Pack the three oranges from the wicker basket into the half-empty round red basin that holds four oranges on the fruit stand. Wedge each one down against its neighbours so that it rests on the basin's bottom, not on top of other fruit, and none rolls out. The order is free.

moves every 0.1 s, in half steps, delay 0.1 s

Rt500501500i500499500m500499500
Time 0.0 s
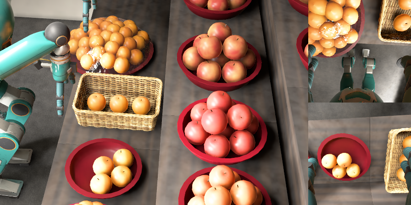C544 R446775544501600500507500600126t500425646i512574647m488574647e379741518 L455770647500600501493501400126t500575645i512426647m488426647e435726716

R503504512t500509500i500491500m500491500
R509510531t500512500i500488500m500488500
R518516553500498500500t500511500i500489500m500489500e530498510
R524524572t500508499i500490499m500490499e544500515
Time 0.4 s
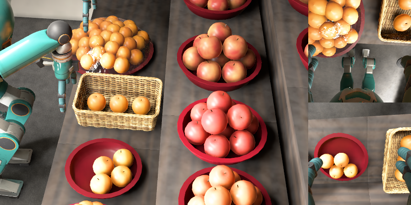C544 R447776549501600500507500600112t500435646i512564647m488564647e381741519 L455770647500600501493501400126t500575645i512426647m488426647e435726716

R526530583500496500500t500507500i500496500m500496500e551492522
R527528589500496500500i500496500m500496500
R528528590500496500500t500499501i500497500m500497500
R530530591500496500500t500509502i500488501m500488501
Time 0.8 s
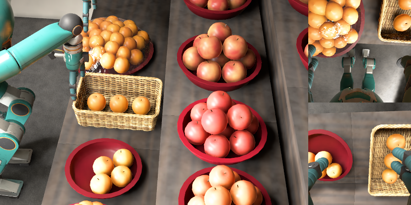C544 R454783570500600500504500600097t500442646i512556647m488556647e395739525 L455770647500600501493501400126t500575645i512426647m488426647e435726716

R528532590500496500500t500499500i500499500m500499500
R528534587500496500500t500511500i500492500m500492500e555492543
R525544580t500497498i500505499m500505499e554496544
R525556575501496498500e551504542
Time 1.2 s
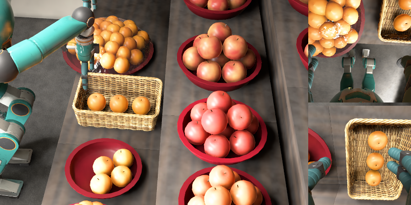C544 R460792590500600499501501600085t500448647i512550647m488550647e408737535 L455770647500600501493501400126t500575645i512426647m488426647e436726716

R520570561
R514578542502496501500i500503500m500503500
R508570523
R503554512
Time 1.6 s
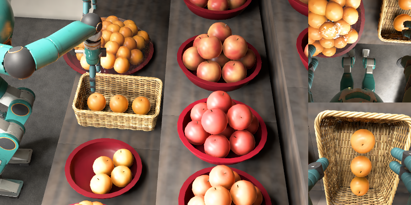C544 R463806599499600500499500600095t500443645i512555647m488555647e416740541 L455770647500600501493501400126t500575645i512426647m488426647e436726716

R499530504
R500512500
hold
hold
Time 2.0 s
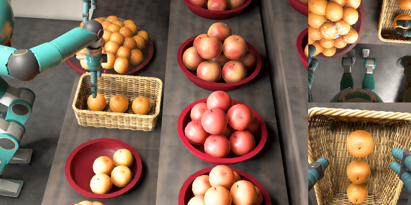C544 R463812601500600500498500600096t500443645i512556647m488556647e418744541 L455770647500600501493501400126t500575645i512426647m488426647e436726716

R500502500t500502500
R500518500t500506500i500495500m500495500
R500538503
R500556503498498499500
R500568503e512520507
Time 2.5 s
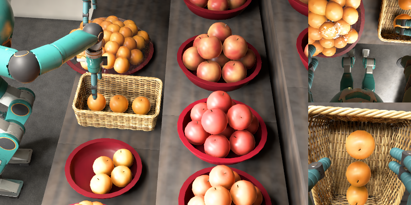C544 R463816601500600500498500600088t500447645i512553647m488553647e418745541 L455770647500600501493501400126t500575645i512426647m488426647e436726716

R500564503t500510500i500492500m500492500
R500552500t500498500i500499500m500499500
R500540500t500507500i500492500m500492500
R500530500t500496500i500502500m500502500
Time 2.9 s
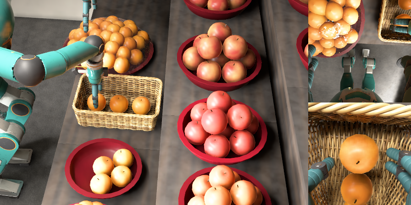C544 R464829601500600499498501600078t500453645i512548647m488548647e421750542 L455770647500600501493501400126t500575645i512426647m488426647e436726716

R502516501
R500506500i500504500m500504500
hold
hold
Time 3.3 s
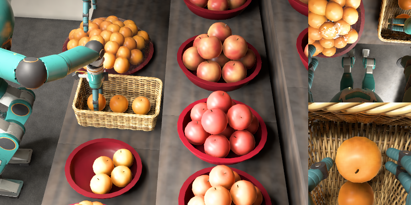C544 R464834601500600499498501600083t500450645i512549647m488549647e422752543 L455770647500600501493501400126t500575645i512426647m488426647e435726716

Rt500506500i500496500m500496500
Rt500507500i500495500m500495500
Rt500506500
Rt500502500i500495500m500495500
Ri500495500m500495500
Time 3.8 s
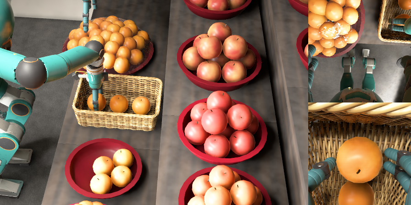C544 R464834601500600500498501600072t500456645i512545647m488545647e422752543 L455770647500600501493501400126t500575645i512426647m488426647e436726716

Rt500501500i500495500m500495500
Rt500504500i500495500m500495500
Rt500505500i500495500m500495500
Rt500501500i500499500m500499500
Rt500505500i500496500m500496500
Rt500511499i500492499m500493499
Rt500515498i500489498m500490498
hold
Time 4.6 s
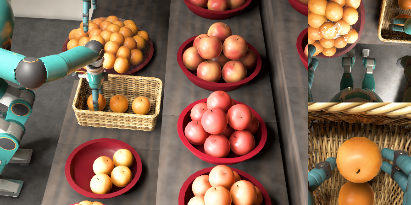C544 R464834601500600499498501600065t500457646i512540647m488539647e422752543 L455770647500600501493501400126t500575645i512426647m488426647e436726716

Rt500515498i500488499m500489499
Rm500489499
hold
hold
R500480500
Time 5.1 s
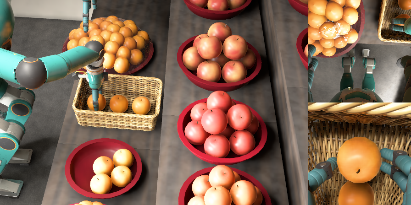C544 R464834601500600500498501600063t500459645i512539647m488538646e422752543 L455770647500600501493501400126t500575645i512426647m488426647e436726716

R500456500
R500432500
R499414494
R500406480e472460484
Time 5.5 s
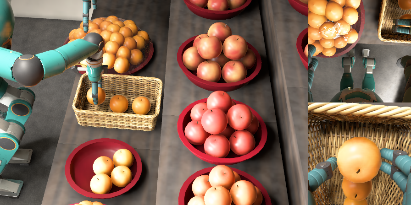C544 R464823601500600500497500600063t500459645i512539647m488538646e420749542 L455770647500600501493501400126t500575645i512426647m488426647e436726716

R497408460e463464476
R496432435e454480461
R495458412e445492453
R494480399502500501500
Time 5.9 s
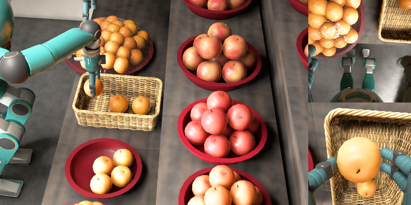C544 R463806590501600500498500600063t500459645i512539647m488538646e412742536 L455770647500600501493501400126t500575645i512426647m488426647e436726716

R494494396
R495500395
R495500392
R494500396
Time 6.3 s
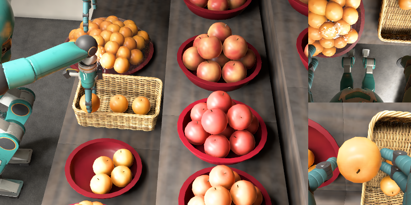C544 R462804566500600501498499600063t500459645i512538647m488538646e400744526 L455770647500600501493501400126t500575645i512426647m488426647e436726716

R493500394
R495500395
R494502396500502500500
R495506395e468504486
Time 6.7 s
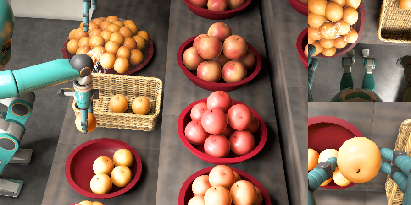C544 R460804543500600501498499600063t500459645i512538647m488538646e390747520 L455770647500600501493501400126t500575645i512426647m488426647e435726716

R495512398500500500500e477502491
R495524405
R494538416
R497544446
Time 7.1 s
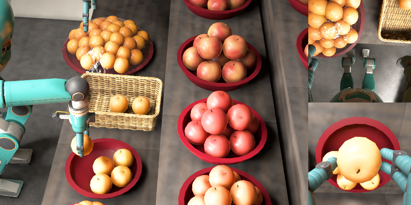C544 R459810519500600501498499600063t500459645i512538647m488538646e383749517 L455770647500600501493501400126t500575645i512426647m488426647e436726716

R499540474
R500524493
hold
R500500500
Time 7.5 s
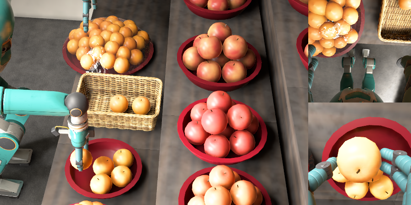C544 R459816515500600500498500600063t500459645i512538647m488538646e384751516 L455770647500600501493501400126t500575645i512426647m488426647e436726716

hold
R500502500
R501518498
R502536494
R503552492
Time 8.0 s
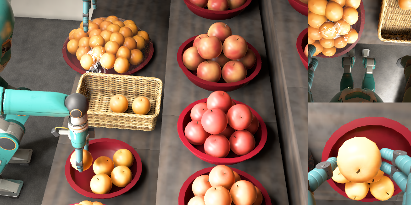C544 R459818515500600500498500600063t500459645i512538647m488538646e384751516 L455770647500600501493501400126t500575645i512426647m488426647e436726716

R502558494
R502548497
R501534498500500500500
R500524500
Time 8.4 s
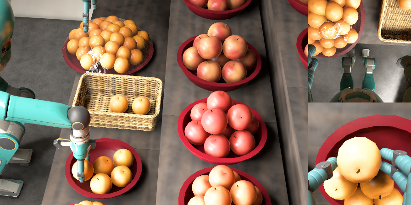C544 R460829514500600500498500600063t500459645i512538647m488538646e386753517 L455770647500600501493501400126t500575645i512426647m488426647e436726716

R500520500
R500512500
hold
hold
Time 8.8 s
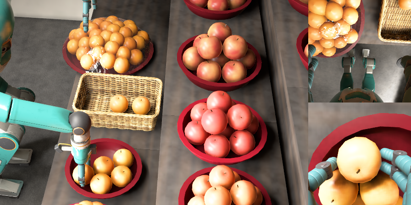C544 R460834514500600500498500600063t500459645i512538647m488538646e387754517 L455770647500600501493501400126t500575645i512426647m488426647e436726716

hold
R500496500t500507499i500494499m500495499
R500490500t500501500i500499500m500499500
R500472500t500498500i500502500m500502500
R500452500t500498500i500503500m500503500
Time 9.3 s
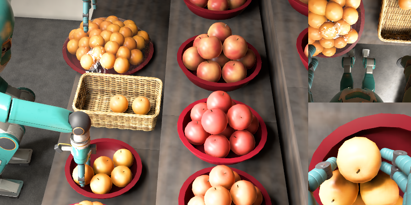C544 R460833514500600500498500600064t500458645i512539647m488538646e387754517 L455770647500600501493501400126t500575645i512426647m488426647e436726716

R502428504500498500500t500497500i500504500m500504500
R505412511499496502500i500505500m500505500
R516412526499494502500e510476510
R527424544500492500500
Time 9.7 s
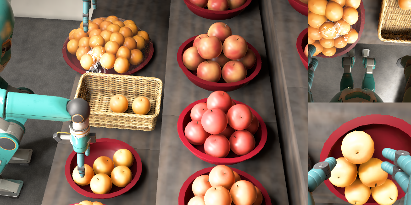C544 R460816515500600500496500600072t500454645i512544647m488543647e386750517 L455770647500600501493501400126t500575645i512426647m488426647e435726716

R539446565500490500500
R545470580500490500500m500501500
R549488585500490500500
R550496588500490500500
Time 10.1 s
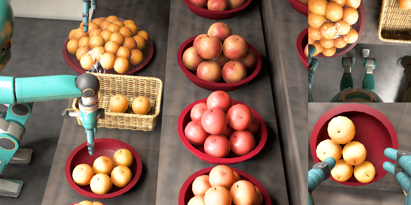C544 R469806530500600500489500599074t500454645i512545647m488544647e396748522 L455771647500600501493501400126t500575645i512426647m488426647e436726716

R550500588500490500500e561490539
R550500588500490500500
R551500587500490500500
R551500587500490500500
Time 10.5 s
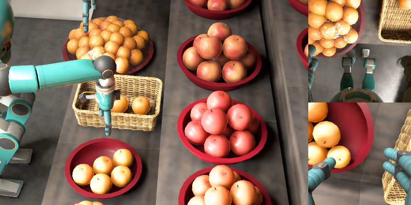C544 R479805548500600500482500598074t500454645i512545647m488545647e406746529 L455771647500600501493501400126t500575645i512426647m488426647e436726716

R550500588500490500500
R550500588500490500500
R550500588501490498500
R551502587501490498500
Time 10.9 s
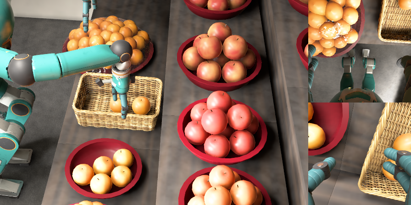C544 R490805567499600500474500597074t500454645i512545647m488545647e419747542 L455770647500600501493501400126t500575645i512426647m488426647e436726716

R551506587500490500500
R548510587500490500500
R544524579501492498500
R539538565500494497500
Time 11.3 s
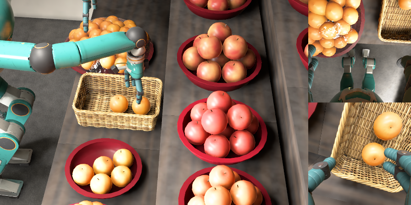C544 R502807589499600500466500594074t500454645i512545647m488545647e433751563 L455770647500600501493501400126t500575645i512426647m488426647e436726716

R527544542498496499500
R512540521
R504522505
hold
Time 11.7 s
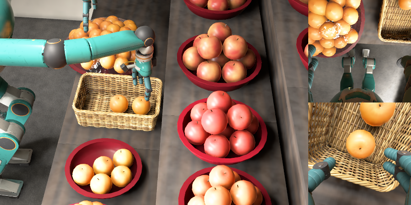C544 R506815597499600500464500593074t500454645i512545647m488545647e436755570 L455770647500600501493501400126t500575645i512426647m488426647e436726716

R500500500
hold
R500504500t500496500i500504500m500504500
R497522500t500495500i500505500m500505500e500500497
R494544501
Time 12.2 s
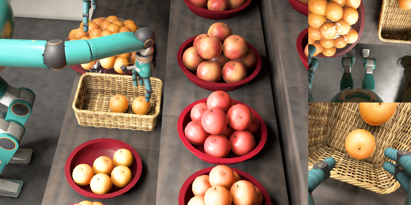C544 R507817597500600500464500593075t500453645i512546647m488545647e437756570 L455770647500600501493501400126t500575645i512426647m488426647e436726716

R496558502
R497564500501498498500
R500554500
R500538500
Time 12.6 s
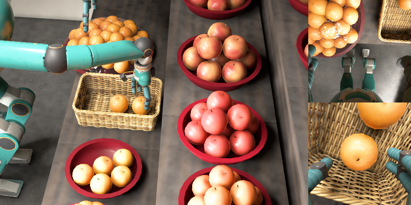C544 R506828597500600500464500593083t500449645i512550647m488549647e437760569 L455771647500600501493501400126t500575645i512426647m488426647e436726716

R500520500
hold
R500500500
hold
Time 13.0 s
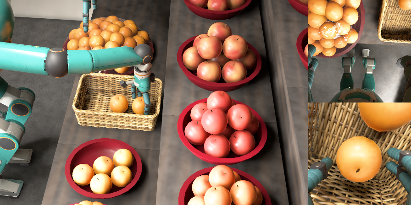C544 R506833597500600500463500593083t500449645i512550647m488549647e437763569 L455770647500600501493501400126t500575645i512426647m488426647e436726716

Rt500506500i500496500m500496500
Rt500507500m500495500
Ri500495500m500495500
Rt500502500i500495500m500495500
Ri500495500m500495500
Rt500501500i500495500m500495500
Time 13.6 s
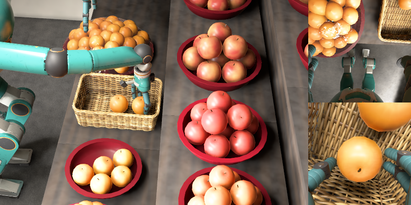C544 R506833597500600500463500593072t500456645i512545647m488544647e437763569 L455770647500600501493501400126t500575645i512426647m488426647e436726716

Rt500504500i500495500m500495500
Rt500505500i500495500m500495500
Rt500501500i500500499m500499500
Rt500505500i500496500m500496500
Rt500510499i500492499m500493499
Rt500515498i500489499m500490499
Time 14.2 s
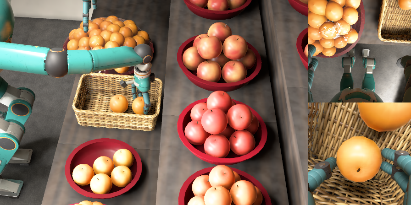C544 R506833597501600500463500593066t500457646i512540647m488539647e437763569 L455770647500600501493501400126t500575645i512426647m488426647e436726716

Rt500514498m500490499
Rt500515498i500488499m500488499
hold
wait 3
R500480500
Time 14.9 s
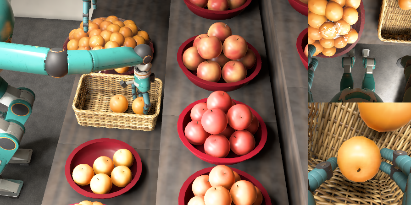C544 R506834597500600500463500593062t500459645i512539647m488538647e437763569 L455770647500600501493501400126t500575645i512426647m488426647e436726716

R500456500
R500432500500496500500
R498416499500488500500
R496416492502476501500
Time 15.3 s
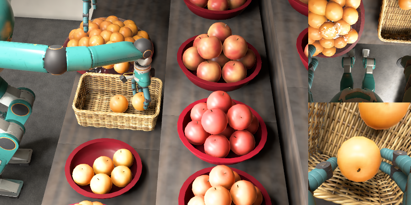C544 R506825597500600500462500593062t500459645i512538647m488538647e436758568 L455770647500600501493501400126t500575645i512426647m488426647e436726716

R490426483502468501500
R484438468500466500500
R476450458500464500500
R470468446499464502500
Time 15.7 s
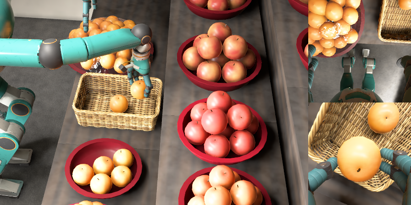C544 R504809593500600501443500582062t500459645i512538647m488538647e434751565 L455770647500600501493501400126t500575645i512426647m488426647e436726716

R466480441499464502500
R466490438500464500500
R464496437500464500500
R464500437502464501500
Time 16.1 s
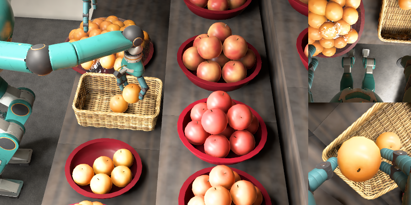C544 R497804581500600500423500563062t500459645i512538647m488538647e427748552 L455770647500600501493501400126t500575645i512426647m488426647e436726716

R464500437502464501500
R464500437500464500500
R464500437499464502500
R466502438500466503500
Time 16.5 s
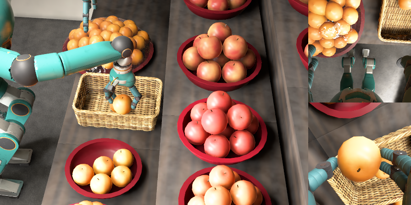C544 R488804565500600500407500537062t500459645i512538647m488538647e416748537 L455770647500600501493501400126t500575645i512426647m488426647e436726716

R466504435502466501500e457496461
R464508437500464500500
R465512440500464500500
R468524442500466500500
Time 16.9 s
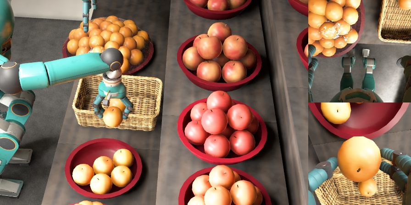C544 R480805551500600500401500510062t500459645i512538647m488538647e407749529 L455770647500600501493501400126t500575645i512426647m488426647e436726716

R472534447500468500500
R480540463499478502500
R489538482500490500500
R495522494
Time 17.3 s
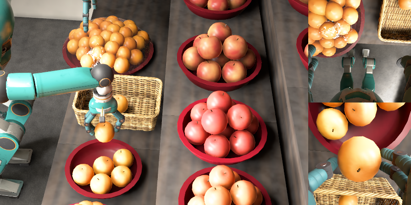C544 R475813541500600500400500490062t500459645i512538647m488538647e401751524 L455770647500600501493501400126t500575645i512426647m488426647e436726716

R498506499500500500500
hold
hold
R503518500
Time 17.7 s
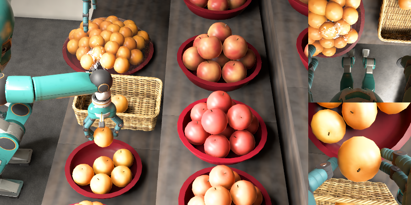C544 R475815541500600500401500490062t500459645i512538647m488538647e401752524 L455770647500600501493501400126t500575645i512426647m488426647e436726716

R506540499500498500500
R507554498
R506560499
R503550500
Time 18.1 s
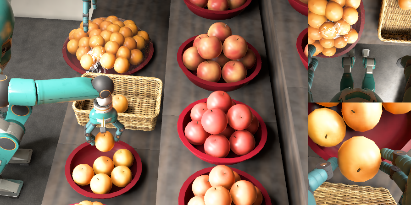C544 R476824540500600500401500489062t500459645i512538647m488538647e403756525 L455770647500600501493501400126t500575645i512426647m488426647e436726716

R503534500
R503524500
R500520500
R500512500
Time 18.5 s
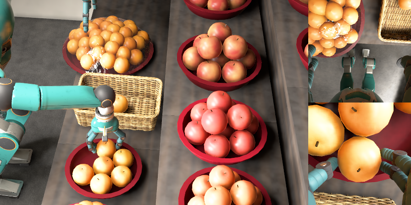C544 R476832540500600500401500489062t500459645i512538647m488538647e404758525 L455770647500600501493501400126t500575645i512426647m488426647e436726716

hold
hold
hold
R500496500t500507499i500495499m500495499
R500490500t500501500i500499500m500499500
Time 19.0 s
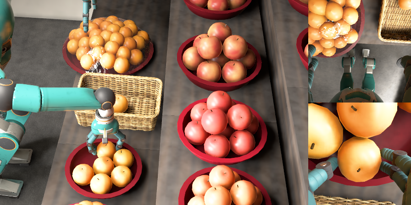C544 R476833540500600500401500489062t500459645i512539647m488538647e404758525 L455770647500600501493501400126t500575645i512426647m488426647e436726716

R500472500t500498500i500502500m500502500
R500452500t500497500i500503500m500503500e496476502
R502430504t500497500i500504500m500504500
R500414510500498500500i500505500m500506500
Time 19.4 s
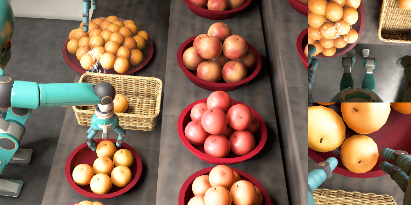C544 R476826540500600500401500489067t500456645i512541647m488540647e404756525 L455770647500600501493501400126t500575645i512426647m488426647e436726716

R503414530
R506424549500496500500i500502500m500503500
R511446573
R512468588499496502500
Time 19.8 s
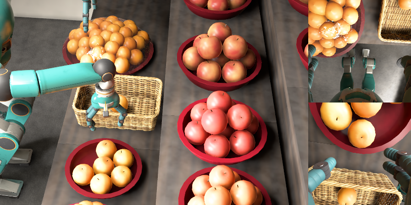C544 R477808549501600500401501487073t500454645i512545647m488545647e404750527 L455770647500600501493501400126t500575645i512426647m488426647e436726716

R512486595
R514496599500498500500e539488538
R513500598500496500500
R514500599500496500500
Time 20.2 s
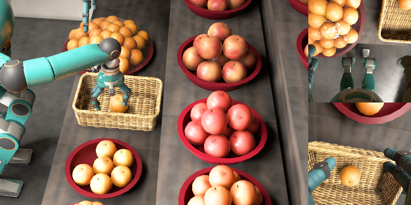C544 R480805570500600500401500485074t500454645i512545647m488545647e412748534 L455771647500600501493501400126t500575645i512426647m488426647e436726716

R514504597
R512512595501498498500
R512526588501496498500
R510538574500496500500
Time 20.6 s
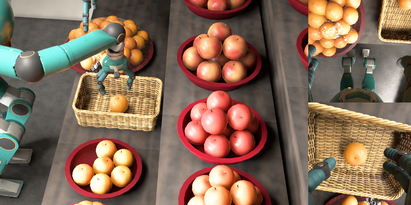C544 R483807592500600500402500482074t500454645i512545647m488545647e422747545 L455770647500600501493501400126t500575645i512426647m488426647e436726716

R507544548e522514528
R503540520e511510513
R501522506
hold
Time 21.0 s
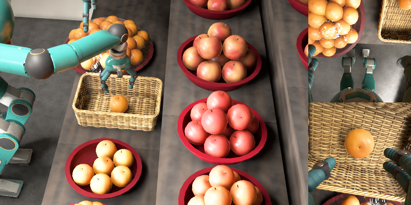C544 R484816601500600500402500481074t500454645i512545647m488545647e427751551 L455771647500600501493501400126t500575645i512426647m488426647e436726716

R500500500
hold
R498504499t500496500i500504500m500504500
R499522502t500495500i500505500m500505500
R499544502i500505500
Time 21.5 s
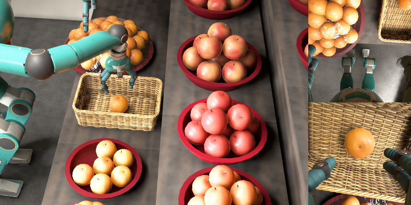C544 R484816601500600500402500481075t500454645i512545647m488545647e427751551 L455770647500600501493501400126t500575645i512426647m488426647e436726716

R499560502
R499564502500498500500
R499554502t500499500
R500538500
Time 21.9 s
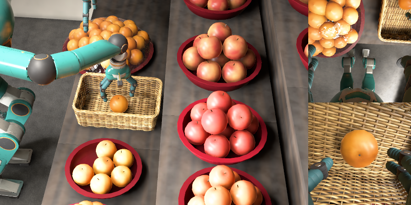C544 R484828601500600500402500481083t500450645i512550647m488549647e429756551 L455770647500600501493501400126t500575645i512426647m488426647e436726716

R500520500
hold
hold
R500500500
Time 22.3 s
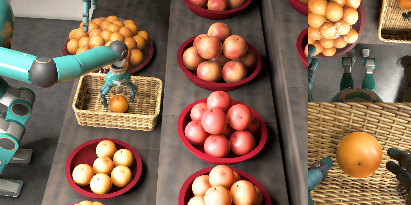C544 R484833601500600500402500480084t500449645i512550647m488549647e429759551 L455770647500600501493501400126t500575645i512426647m488426647e436726716

Rt500505500i500496500m500496500
Rm500495500
Rt500505500i500495500
Ri500495500m500495500
Ri500495500m500495500
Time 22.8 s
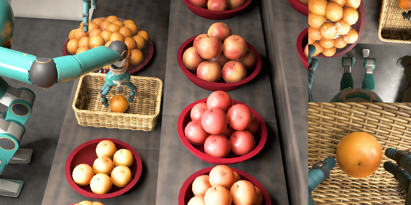C544 R484833601500600500402500480075t500454645i512546647m488545647e429759551 L455770647500600501493501400126t500575645i512426647m488426647e436726716

Rt500501500i500495500m500495500
Rt500503500i500495500m500495500
Rt500505500i500495500m500495500
Ri500495500m500495500
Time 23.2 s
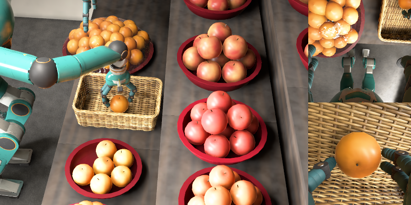C544 R484833601500600500402500480067t500456645i512541647m488539647e429759551 L455770647500600501493501400126t500575645i512426647m488426647e436726716

Rt500499500i500500499m500495500
Rm500495500
Rm500495500
Rt500506500i500496500m500498500
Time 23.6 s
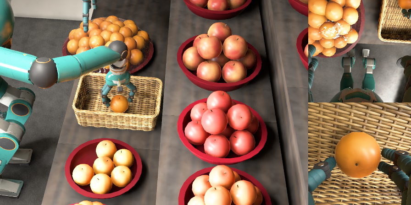C544 R484833601500600500402500480066t500455645i512541646m488535647e429759551 L455770647500600501493501400126t500575645i512426647m488426647e436726716

Rt500513499i500492500m500495499
Rt500517498i500489499m500492498
Rt500515498m500491498
Rt500515498i500488499m500489498
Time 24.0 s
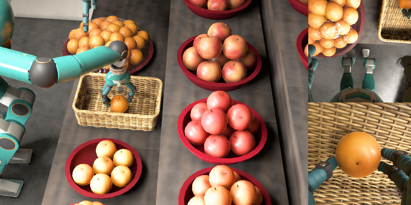C544 R484833601500600500402500480061t500459645i512539646m488535647e429759551 L455770647500600501493501400126t500575645i512426647m488426647e436726716

Ri500487499m500489498
Rm500489498
R500496500
R500480500
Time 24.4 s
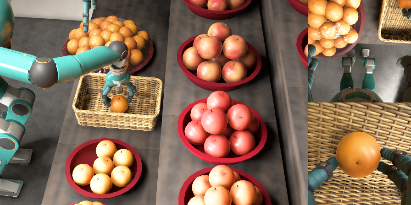C544 R484833601500600500402500480060t500459645i512538647m488534646e429759551 L455770647500600501493501400126t500575645i512426647m488426647e436726716

R500458500
R500434500500498500500
R500416497498494499500
R493408482496486499500e485452494
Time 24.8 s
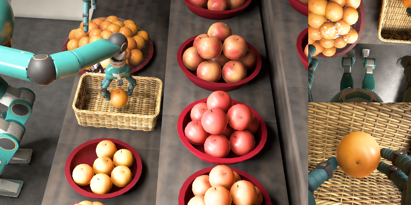C544 R484820601500600500402500478060t500459645i512538647m488533646e428753551 L455770647500600501493501400126t500575645i512426647m488426647e436726716

R486410465493476500500
R476428441490472500500
R468454422490472500500
R464480410490472500500
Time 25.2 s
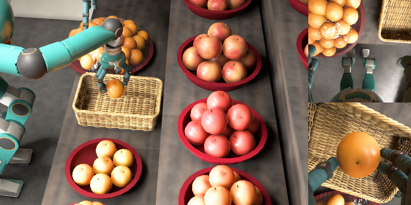C544 R480805591501600494407499462060t500459645i512538647m488533646e423746547 L455770647500600501493501400126t500575645i512426647m488426647e436726716

R464494404490472500500
R462500406490472503500
R462500406490472503500e441498449
R462500406490472503500e438498452
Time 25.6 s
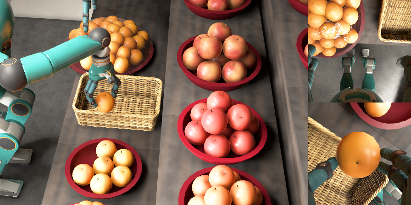C544 R471804567503599487419495441060t500459645i512538647m488533646e408746531 L455771647500600501493501400126t500575645i512426647m488426647e436726716

R464502404489472502500e437506454
R462506406488472503500e438506460
R462514406489472505500
R466526414491474506500
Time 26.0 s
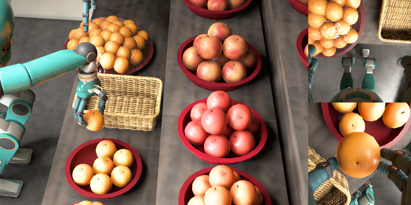C544 R464805548505598480432488427060t500459645i512538647m488533646e397747523 L455771647500600501493501400126t500575645i512426647m488426647e436726716

R470538426491478506500
R480542453493486502500
R491540479497494500500
R498524493
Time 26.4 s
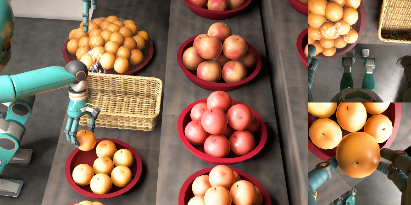C544 R458814534505597475443483419060t500459645i512538647m488533646e386750518 L455770647500600501493501400126t500575645i512426647m488426647e436726716

hold
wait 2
R500498500
R500502500
R500518500
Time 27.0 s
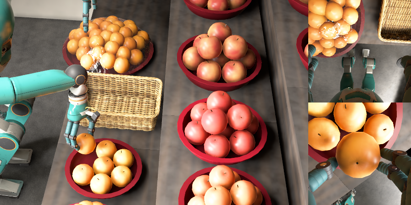C544 R458815534505597475443483419060t500459645i512538647m488533646e386750518 L455770647500600501493501400126t500575645i512426647m488426647e436726716

R501536498498498499500
R501548498
R500552500
R500542500
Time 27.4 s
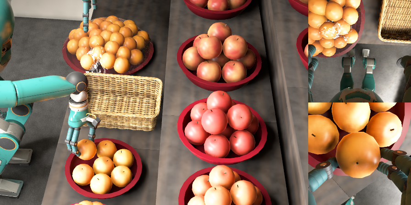C544 R458825533506597475444482419060t500459645i512538647m488533646e388752518 L455770647500600501493501400126t500575645i512426647m488426647e436726716

R500528500
R500520500
R502518501
R500516500
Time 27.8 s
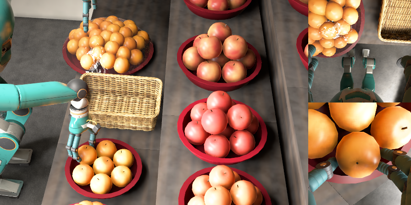C544 R458831534506597475444482419060t500459645i512538647m488533646e389754518 L455770647500600501493501400126t500575645i512426647m488426647e436726716

R500516500e503494502
Re502496501
hold
R498500499
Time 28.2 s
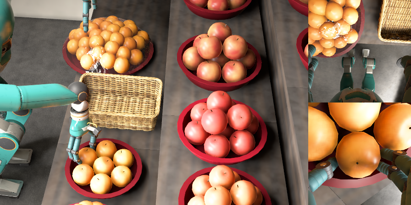C544 R458833534506597475444482419060t500459645i512538647m488533646e390753518 L455770647500600501493501400126t500575645i512426647m488426647e436726716

hold
Rt500510499i500491498m500493499
R502496501t500504500i500497500m500498500
R502490501t500499500i500501500m500501500
R500478503t500498500i500502500m500502500
R499468504t500497500i500503500m500503500
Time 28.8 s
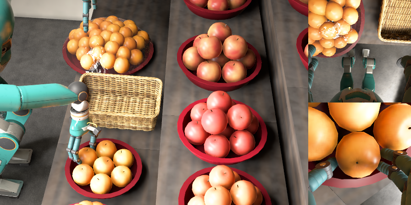C544 R459832534506597475444482419063t500457645i512539647m488535647e389753518 L455770647500600501493501400126t500575645i512426647m488426647e436726716

R498458506t500496500i500505500m500509500
R498454506t500498500i500504500
R498460506
R498470503
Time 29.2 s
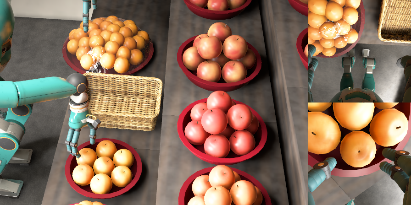C544 R458822535506597475444482419071t500454645i512543647m488542647e388751518 L455770647500600501493501400126t500575645i512426647m488426647e436726716

R499484502
hold
hold
R500482503t500496500i500504500m500505500
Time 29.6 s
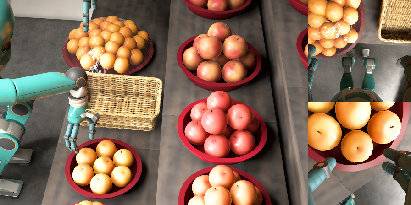C544 R458820535506597475444482419072t500455645i512544647m488543647e387751518 L455770647500600501493501400126t500575645i512426647m488426647e436726716

R499462504t500488500i500513500m500513500
R497440508t500481500i500520500m500521500
R497428510t500474500i500525500m500525500
R500422510t500483500i500516500m500516500
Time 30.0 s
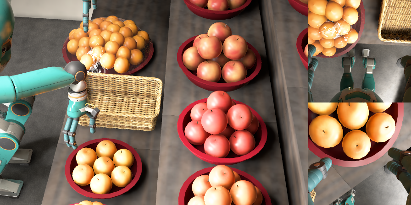C544 R458810537506597475444483419101t500440646i512559647m488559647e386749518 L455770647500600501493501400126t500575645i512426647m488426647e436726716

R499426509i500511499m500511499e502480507
R497442508t500495499e502482507
R498460506t500497500
R500480503t500498500
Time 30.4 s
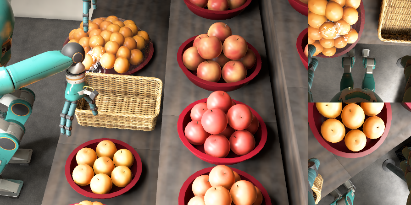C544 R457796538506597475444483419126t500427646i512573647m488573646e387746519 L455770647500600501493501400126t500575645i512426647m488426647e436726716

hold
hold
hold
hold
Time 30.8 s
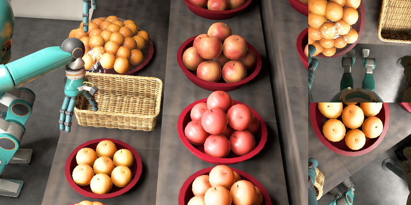C544 R457793539506597475444482419126t500424646i512574646m488574646e387745519 L455770647500600501493501400126t500575645i512426647m488426647e436726716

hold
hold
hold
hold
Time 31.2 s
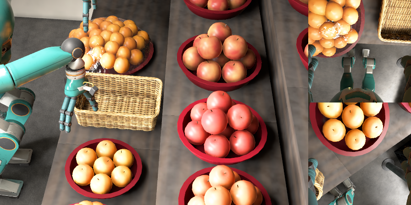C544 R457794539506597475444482419126t500424646i512574646m488574646e387746519 L455770647500600501493501400126t500575645i512426647m488426647e436726716

hold
hold
hold
hold
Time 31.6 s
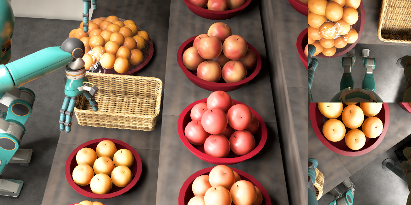C544 R457794539506597475444482419126t500424646i512574646m488574646e387746519 L455770647500600501493501400126t500575645i512426647m488426647e436726716

done
